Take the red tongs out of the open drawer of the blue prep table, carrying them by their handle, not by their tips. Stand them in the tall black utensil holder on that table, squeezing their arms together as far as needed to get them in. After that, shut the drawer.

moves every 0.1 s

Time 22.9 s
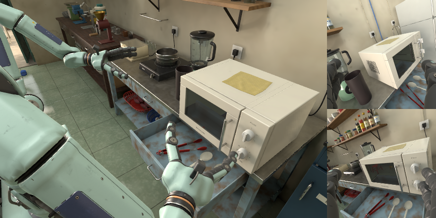C536 R524598342536507593586535464152t500408677i515590678m485590678e439532299 L458593470599507489488526404152t500592677i515409678m485409678e329527452

hold
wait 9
L502504498502501500500t500496500i500504500m500504500
L505509494504503501500t500493500i500508500m500508500
L509517490508505502500t500490500i500510500m500510500
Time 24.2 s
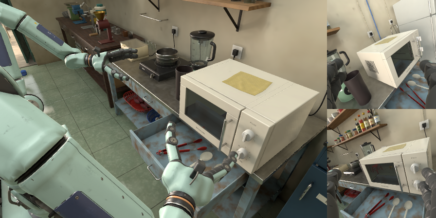C536 R524598342536507593586535464152t500408677i515590678m485590678e439532299 L459596468599508487485530406148t500587677i515416678m485416678e330528454

L513524485512507503500t500489500i500510500m500510500
L517533480516509504500t500491500i500510500m500510500
L521539477519511505500t500493500i500511500m500511500
L523544476521512506500t500494500i500511500m500511500
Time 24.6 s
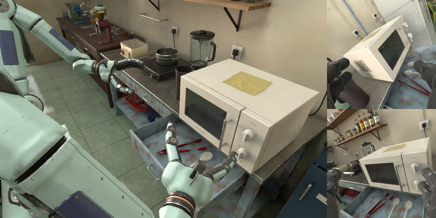C536 R524598342536507593586535464152t500408677i515590678m485590678e439532299 L466608461596517478472547416127t500576677i515427678m485427678e340531464

L525546475522513507500t500494500i500511500m500511500
L525546475523513507500t500493500i500511500m500511500
L525545476523513507500t500493500i500511500m500511500
L525545479523513507500t500492500i500511500m500511500
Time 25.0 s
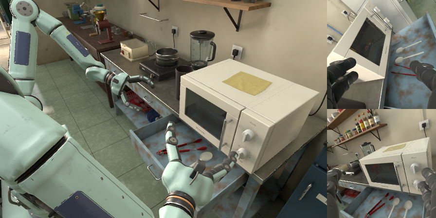C536 R524598342536507593586535464152t500408677i515590678m485590678e439532299 L477630449587537468451569446103t500567677i515442678m485442678e356537475

L526545480523512508500t500492500i500511500m500511500
L527545482523512508500t500491500i500512498m500512498
L526544483523512508500t500491500i500512493m500512493
L526543487523512509500t500491499i500512488m500512488
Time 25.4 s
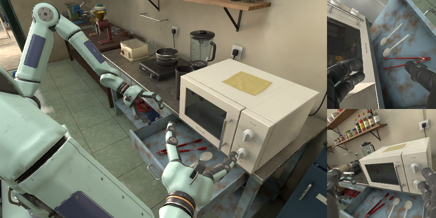C536 R524598342536507593586535464152t500408677i515590678m485590678e439532299 L488650442576557468436575481077t500557677i515457674m485457674e376542476

L525541489523512509500t500491500i500511485m500511485
L524538492522513509500t500491498i500504493m500504493
L522534494522513508500t500490492i500503493m500503493
L519530497521514508500t500489487
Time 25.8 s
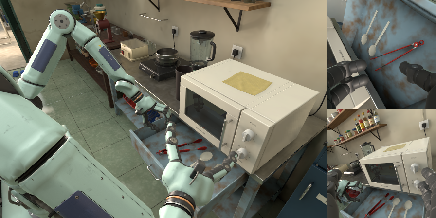C536 R524598342536507593586535464152t500408677i515590678m485590678e439532299 L497665439564573474428568513060t500547675i515464663m485464663e395548470

L515525497520515508500t500489484
L512520499519515508500t500492494i500502499m500502499
L508515498518516508500t500495502i500506498m500506498
L505511496517518507500t500503502i500501500m500501500
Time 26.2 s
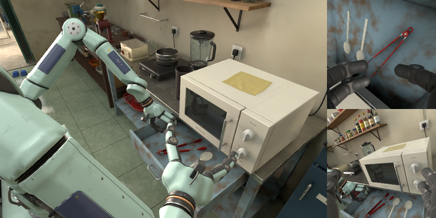C536 R524598342536507593586535464152t500408677i515590678m485590678e439532299 L502675438548586484428549550044t500535664i515469659m485469659e404558474

L502510495517519507500t500500496i500499500m500499500
L500509494516520507500t500501495i500497501m500497501
L499508492516521507500t500499496
L497509492515521508500
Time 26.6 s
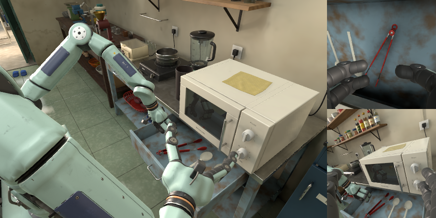C536 R524598342536507593586535464152t500408677i515590678m485590678e439532299 L502679436535593493444527578047t500536659i515467660m485467660e410562472

L496511491515521508500
L496516492513520507500
L497521492512519506500
L498523494510515505500
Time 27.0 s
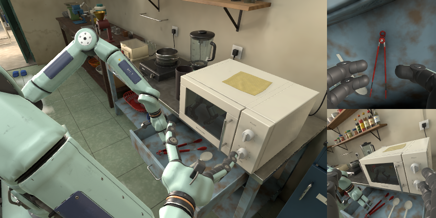C536 R524598342536507593586535464152t500408677i515590678m485590678e439532299 L500686432524597502467506594047t500536659i515466660m485466660e418566465

L499522496507511504500
L500518497504507502500
L500514499502504501500
hold
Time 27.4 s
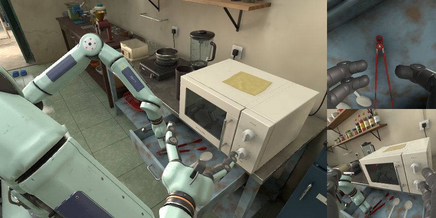C536 R524598342536507593586535464152t500408677i515590678m485590678e439532299 L500693432522598505476500597047t500536659i515466660m485466660e423570462

L500502500
L500500500
hold
hold
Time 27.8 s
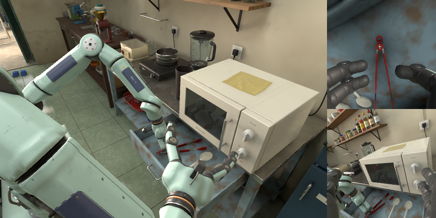C536 R524598342536507593586535464152t500408677i515590678m485590678e439532299 L500693432522597505476500597047t500536659i515466660m485466660e423571462

L500503500
L501508500
L503515501
L504520501e509515501
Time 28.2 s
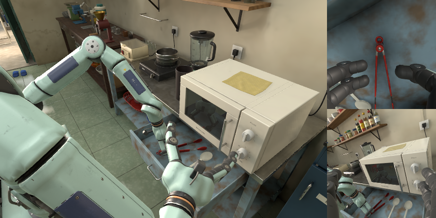C536 R524598342536507593586535464152t500408677i515590678m485590678e439532299 L501697432521598505476500597047t500536659i515466660m485466660e425573461

L505522501e510517500
L505522501t500499500i500502500m500502500e510516499
L504519501t500496500i500505500m500505500e508513498
L503514501t500492500i500509500m500509500e505510499
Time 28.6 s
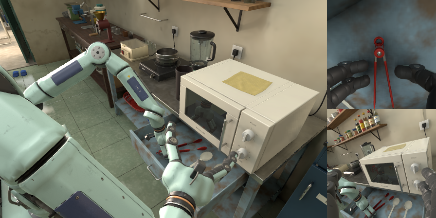C536 R524598342536507593586535464152t500408677i515590678m485590678e439531299 L503706432521598505476500597042t500533659i515469660m485469660e429580461

L501509501t500490500i500511500m500511500
L501504501t500489500i500512500m500512500
Lt500490500i500512500m500512500
L500501500t500496500i500505500m500498500
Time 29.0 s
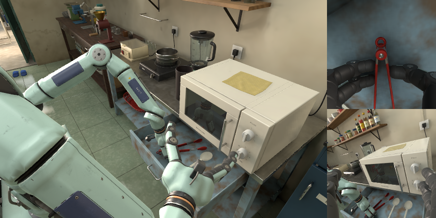C536 R524598342536507593586535464152t500408677i515590678m485590678e439532299 L503708432522597505476500597021t500524660i515482661m485479661e430581461

Lt500504499i500500499m500502499
Lt500498496i500503497m500506496
Lt500492494i500508495m500512495
Lt500487492i500511494m500513494
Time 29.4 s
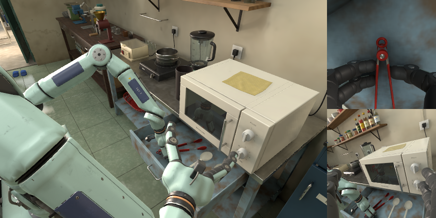C536 R524598342536507593586535464152t500408677i515590678m485590678e439532299 L503708432522597505476500597021t500525658i515483659m485480660e430582461

Lt500488494i500510496m500511495
L500499500499500500500t500488495i500510497m500511496
L500498500497500500500t500489496i500509498
L499495500493500500500t500489496i500509497m500509497
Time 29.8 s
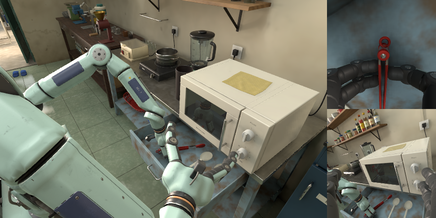C536 R524598342536507593586535464152t500408677i515590678m485590678e439532299 L503708432522598503476502597010t500519656i515488657m485486658e429582462

L499493501488499500500t500489496i500510497m500510497
L498491501483499501500t500490496
L498489501480499501500t500491497i500509497m500508497
L498487500478499501500t500490495i500510495m500509496
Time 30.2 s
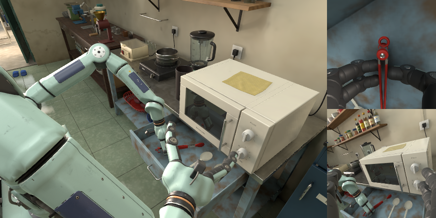C536 R524598342536507593587535464152t500408677i515590678m485590678e439532299 L502704431521596479475526593009t500519657i515488659m485487660e423587477

L498487500476498501500t500488494i500511494m500510495
L498487500476497501500
L498488501476497501500t500487494i500513494m500512495
L498488500476497500500
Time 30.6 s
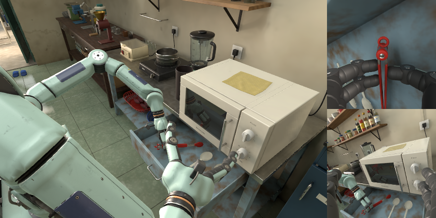C536 R524598342536507593587535464152t500408677i515590678m485590678e439532299 L501698431521584450471554579008t500519657i515488659m485487660e414600495

L498488500477496500500
L498488500478495501500
L498489500480496501500
L499492500484497500500
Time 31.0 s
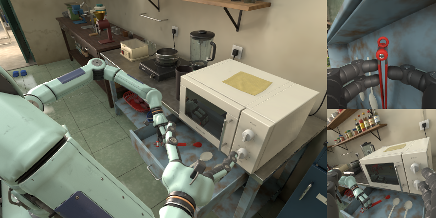C536 R524598342536507593587535464152t500408677i515590678m485590678e439532299 L501694430524568431466573560008t500519658i515488660m485488661e405616505

L499494500489498500500
L500496500493499500500
hold
L500500500i500514493m500511493
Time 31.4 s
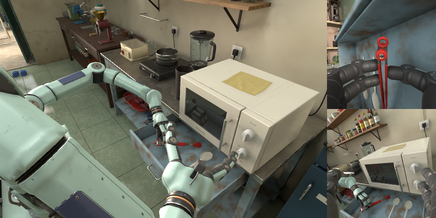C536 R524598342536507593586535464152t500408677i515590678m485590678e439532299 L501692430525560424465579550008t500519658i515488660m485488661e402623507

hold
hold
L497495499500499501500
L494489499500497503500
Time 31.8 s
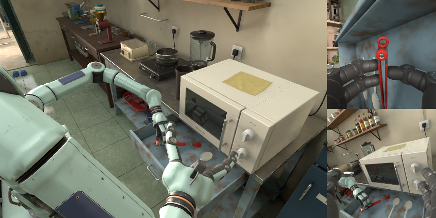C536 R524598342536507593586535464152t500408677i515590678m485590678e439532299 L500691430525560424463579550008t500519658i515489660m485488661e402622507

L490480499500495506500
L487472499500492509500e491469504
L485462499499489514500e488460503
L483455501499486517500
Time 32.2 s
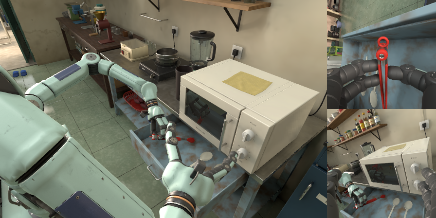C536 R524598342536507593587535464152t500408677i515590678m485590678e439532299 L494678429525563427445571543008t500519658i515489660m485488661e398610509

L485451503499484519500
L487449506498483519500
L491449509498481519500
L495449514498480518500
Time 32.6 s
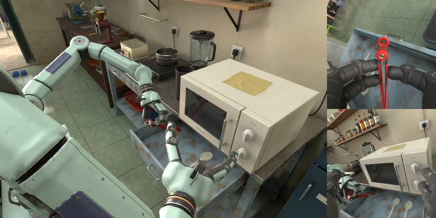C536 R524598342536507593587535464152t500408677i515590678m485590678e439532299 L490657433526568432418553522008t500519658i515489660m485488661e391586506

L499447517498480516500t500487494i500514491
L504446521499479513500
L507447525499479511500
L511447527499479509500
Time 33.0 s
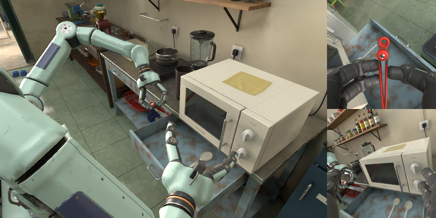C536 R524598342536507593587535464152t500408677i515590678m485590678e439532299 L491635442533572439407537494008t500519658i515489659m485488661e384567498

L514448529498479507500e487473485
L516449529498479505500e489477485
L517450529497479503500e491480485
L518449528497479502500e493482485
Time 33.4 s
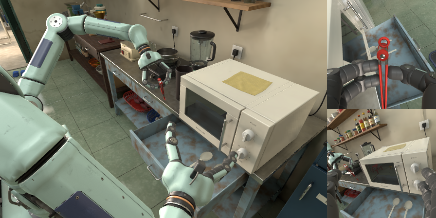C536 R524598342536507593586535464152t500408677i515590678m485590678e439532299 L497616453543573447410530468008t500519658i515489659m485488661e379556492

L519450528496479501500e496484486
L520451529495479500500
L521452530495479499500
L522452530494479498500
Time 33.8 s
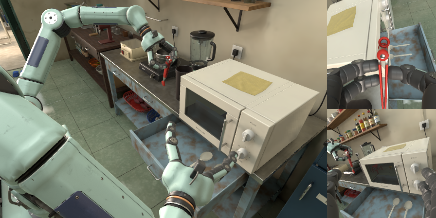C536 R524598342536507593586535464152t500408677i515590678m485590678e439532299 L507593467559569458426525437008t500519658i515489659m485488661e378551486

L523454531493478497500m500512492
L524457533493478495500
L524460536492479493500
L525463538491479492500
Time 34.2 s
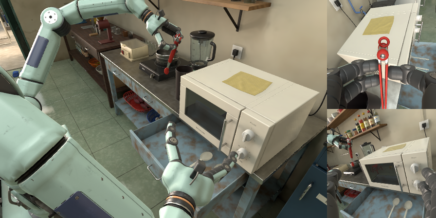C536 R524598342536507593586535464152t500408677i515590678m485590678e439532299 L517575482574560471451520415008t500519658i515489659m485488660e380549482

L527468541491479490500
L528472542491479488500
L527479544491480486500
L526485544491481485500
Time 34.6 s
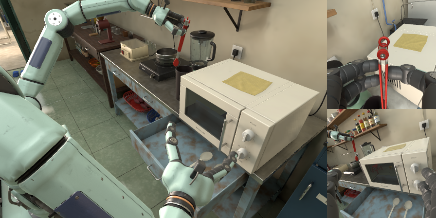C536 R524598342536507593586535464152t500408677i515590678m485590678e439532299 L529563500589544488480513403008t500519658i515489659m485488660e384550482

L523492539492484487500
L519496531494487489500
L512499521496491492500
L507501513498495494500
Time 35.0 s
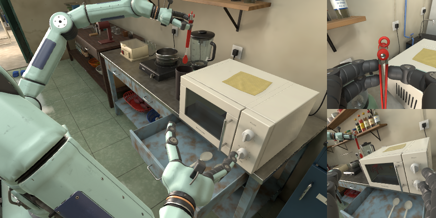C536 R524598342536507593586535464152t500408677i515590678m485590678e439532299 L536561511595532499496507400008t500519658i515489659m485488660e387554484

L503501507
L501501502500499499500
hold
hold
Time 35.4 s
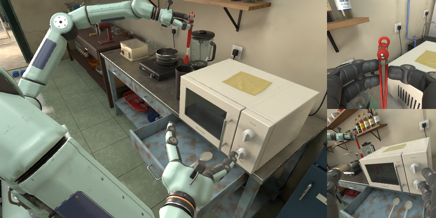C536 R524598342536507593586535464152t500408677i515590678m485590678e439532299 L537562513596529501499506400008t500519658i515489659m485488660e387554485

hold
L500503500
L499508500499500500500
L499516501t500487495
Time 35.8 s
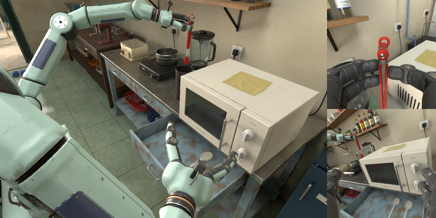C536 R524598342536507593586535464152t500408677i515590678m485590678e439532299 L537564513596529500499505400008t500519658i515489659m485488660e386555486

L498523502498499500500
L497532501
L497538501
L497544502499500500500
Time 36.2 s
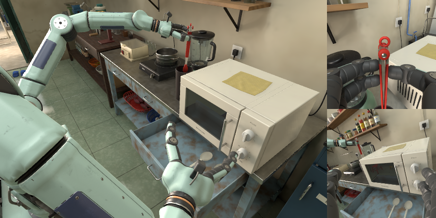C536 R524598342536507593587535464152t500408677i515590678m485590678e439532299 L536578514596529501500504400008t500520659i515489659m485488660e383557490

L497548503
L496550503
L496549503
L496548503
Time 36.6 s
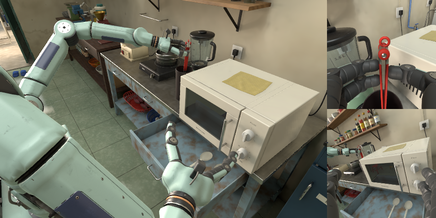C536 R524598342536507593587535464152t500408677i515590678m485590678e439532299 L534599515596529501500503400008t500520659i515489659m485488660e381565498

L497546502t500490496i500511494m500509495
L497539502t500497499i500504498m500503499
L497532502t500501500i500499500m500499500
L498522501
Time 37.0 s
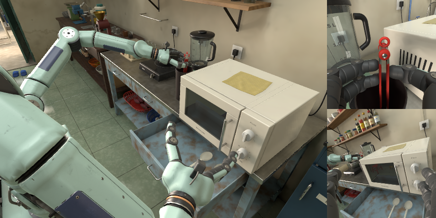C536 R524598342536507593586535464152t500408677i515590678m485590678e439532299 L533613516596529501500503400013t500522660i515488660m485486661e380574505

L499516500t500499499i500500499
L500509500t500498498i500501499m500502498
L499506500t500499498i500500499m500501498
Lt500502497i500493498m500495497
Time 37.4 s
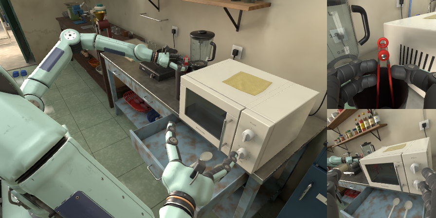C536 R524598342536507593586535464152t500408677i515590678m485590678e439532299 L533618516596529501500503400020t500526660i515485660m485482662e380578507

Lt500505498i500488498m500491497
Lt500508498i500483499m500487497
Lt500510501i500487501m500486499
L500500500t500505501i500493501m500493501
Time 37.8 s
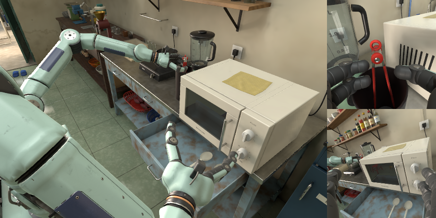C536 R524598342536507593586535464152t500408677i515590678m485590678e439532299 L533618516596529501500503400044t500535659i515469659m485468659e380578507

R499502500499500500500t500503500i500497500m500497500 Lt500500501i500498501m500498501
R499506500497500500500t500506500i500494500m500494500 L498499501
R498514499494500499500t500509500i500491500m500491500 L495496501t500497499
R496524499490499499500t500510500i500490500m500490500 L491493500
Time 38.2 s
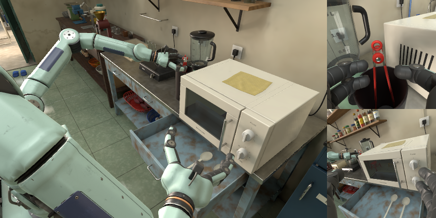C536 R523602341536512593587532462144t500416677i515582679m485582679e439532299 L531617516596529501500503400043t500533659i515468660m485468660e379577507

R495533498486499498500t500510500i500490500m500490500 L486492499t500505503i500495504m500495504
R494541498483499498500t500508500i500489500m500489500 L481490499t500509509i500494507m500492509
R492546497481498498500t500506499i500490499m500490499 L476488500i500494507
R492548496482497498500t500506499i500490499m500490499 L471487500i500495506
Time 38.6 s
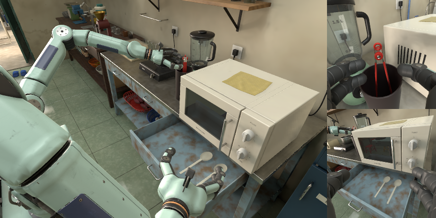C536 R520620340534533588589520458120t500426677i515569678m485569678e440532299 L523613516596529501500503400058t500542667i515461667m485460668e372573507

R492548495484497498500t500506500i500490500m500490500 L466487500t500504503m500499502
R492548494486496498500t500507500i500489500m500489500 L462487501t500501501
R491548494488496498500t500508500i500488500m500488500 L462488501
R490548493492496498500t500509500i500488500m500488500 L465490500t500498498
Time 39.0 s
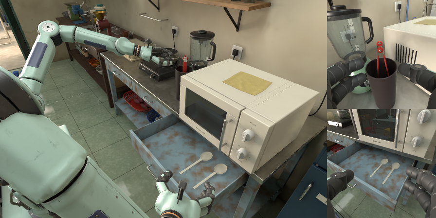C536 R517641338531547583592509461099t500435677i515556678m485556678e446535296 L507608516596529501500503400061t500543669i515459669m485459669e356567507

R489548493495496499500t500509500i500488500m500488500 L472491500t500499499
R487549494498497499500t500509500i500488500m500488500 L481494500
R485549497500499498500t500509500i500488500m500488500 L490496500
R483548500502501497500t500509500i500488500m500488500e527531475 L496499499
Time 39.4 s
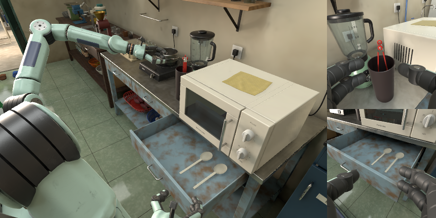C536 R512659336529547583593506464077t500444677i515544678m485544678e458545289 L500606516596529501500503400061t500542668i515459669m485459669e347565506

R482547504502503497500t500509500i500495500m500495500e525534473
R482546507502506497500t500510500i500495500m500495500
R483545512502508497500t500511500i500496500m500496500
R486545515501509497500t500511500 L500500501
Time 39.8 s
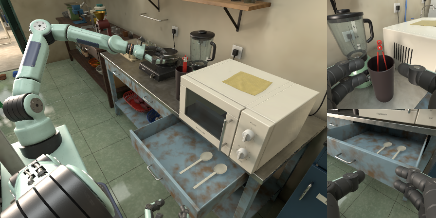C536 R504681340539542582590503456056t500457677i515536678m485536678e469561277 L500606516596529501500503400061t500542668i515459669m485459669e347565506

R491543517501508497500t500502500
R495537516500507497500t500509498i500491498m500491498
R499528514500505498500t500502500i500499500m500499500
R502518510499503499500t500504500i500498500m500498500
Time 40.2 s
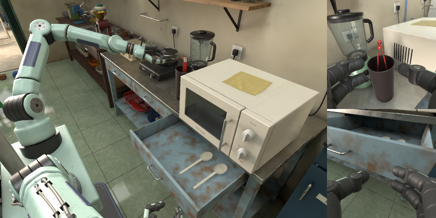C536 R503695346547539579586500448044t500464676i515531677m485531677e478581269 L500606516596529501500503400061t500542668i515459669m485459669e347565506

R503510506499502500500i500504501m500504501
hold
hold
hold
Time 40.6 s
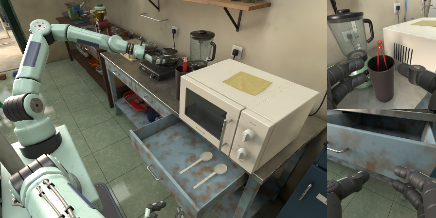C536 R504697347548540578585500447046t500465676i515534678m485534678e480584269 L500606516596529501500503400061t500542668i515459669m485459669e347565506

R500500500
hold
R502500501
R504500502
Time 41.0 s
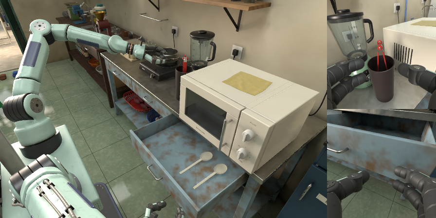C536 R504697347548540578585500447046t500465676i515534678m485534678e480584269 L500606516596529501500503400061t500542668i515459669m485459669e347565506

R507500505
R511500508
R517500512
R523500516
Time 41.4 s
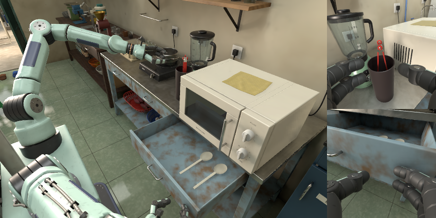C536 R508697350548540578585500447046t500465676i515533678m485534678e482584272 L500606516596529501500503400061t500542668i515459669m485459669e347565506

R529499521
R537499528i500505502
R541499532i500507503
R543499534i500508503e517502525
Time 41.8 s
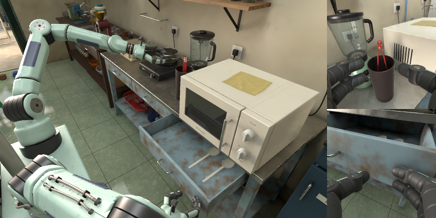C536 R523697360549540578585500447044t500465676i515529676m485534678e488584280 L500606516596529501500503400061t500542668i515459669m485459669e347565506

R543499534i500509503
R543499533i500509503
R543499533i500510504
R544499532i500510504 L501500500
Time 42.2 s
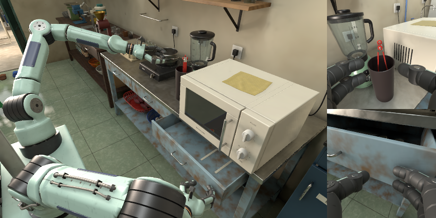C536 R540697372548540578585501447045t500465676i515531677m485534678e495585290 L500606516596529501500503400061t500542668i515459669m485459669e347565506

R544499532i500510504
R543499531i500511503
R542499530i500511503e512509521
R540499529i500511503
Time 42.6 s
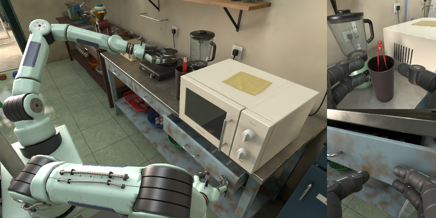C536 R557697384548540578585500447045t500465676i515532678m485534678e500588300 L500605516596529501500503400061t500542668i515459669m485459669e347565506

R534499525 L500501500
R528499521i500512503
R522499516
R517500512
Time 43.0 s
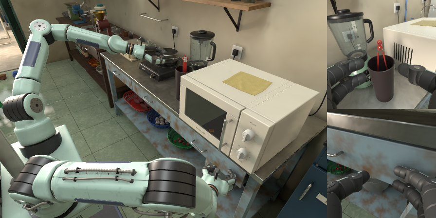C536 R566697391548540578585500447046t500465676i515533678m485534678e503591306 L500606516596529501500503400061t500542668i515459669m485459669e347565506

R514500510
R511500508i500512502
R509500507
R507499505
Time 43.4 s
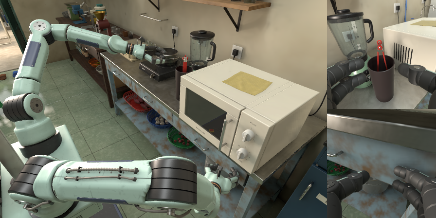C536 R569697393549540578585500447046t500465676i515533678m485534678e504592309 L500606516596529501500503400061t500542668i515459669m485459669e347565506

hold
Ri500513502
L501500500
Ri500514502
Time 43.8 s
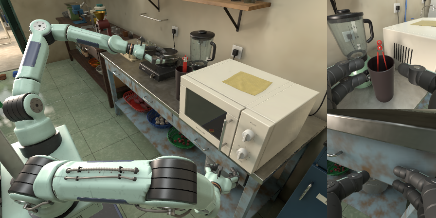C536 R570697393549540578585500447046t500465676i515532678m485534678e504592309 L500606516596529501500503400061t500542668i515459669m485459669e347565506

hold
R502499502i500515502
R498497499i500515503
R491495493t500496500i500518502m500503500
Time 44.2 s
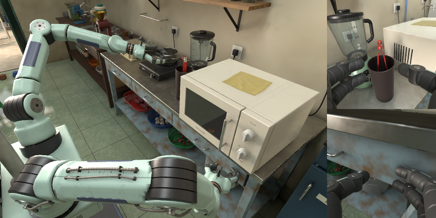C536 R568697393548540578585500447049t500465676i515538679m485534678e504592309 L500606516596529501500503400061t500542668i515459669m485459669e347565506

R482492486t500493500i500520501m500507500
R472491480t500490500i500512499m500510500e489485481 L499500500
R465490475t500489500i500502499m500511500
R464489473t500488500i500499499m500512500 L500500499
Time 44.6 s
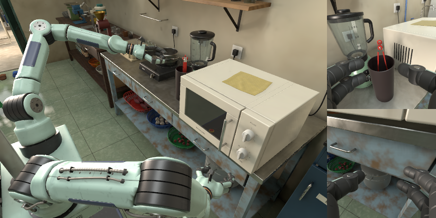C536 R557693384549540577585500447072t500454676i515553679m485544678e500585302 L500606516596529501500503400061t500542668i515459669m485459669e347566506

R467490476t500490500i500500499m500510500
R473492482m500507500 L500500501
R481494489i500501500
R489497493
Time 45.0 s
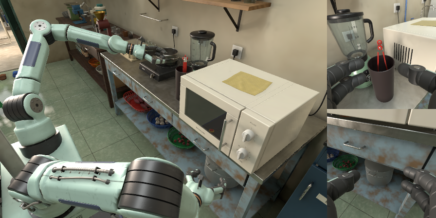C536 R547689377549540578585500447084t500446676i515553678m485552678e495579297 L500606516596529501500503400061t500542668i515459669m485459669e347566506

hold
hold
hold
hold
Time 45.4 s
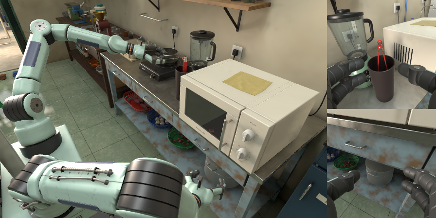C536 R546689377548540578585500447084t500446676i515553678m485553678e494579296 L500606516596529501500503400061t500542668i515459669m485459669e347565506

L500499499
hold
L500500500
hold
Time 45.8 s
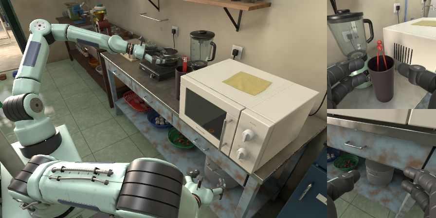C536 R546689377548540578585500447084t500446676i515553678m485553678e494579296 L500606516596529501500503400061t500542668i515459669m485459669e347565506

hold
hold
hold
hold
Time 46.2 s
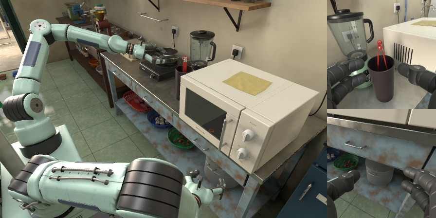C536 R546689377548540578585500447084t500446676i515553678m485553678e494579296 L500606516596529501500503400061t500542668i515459669m485459669e347565506

hold
hold
hold
hold
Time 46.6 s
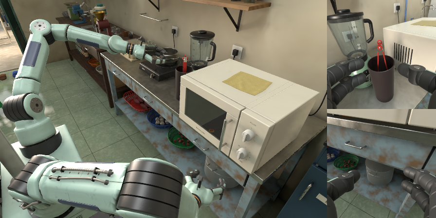C536 R546689377548540578585500447084t500446676i515553678m485553678e494579296 L500606516596529501500503400061t500542668i515459669m485459669e347565506

done
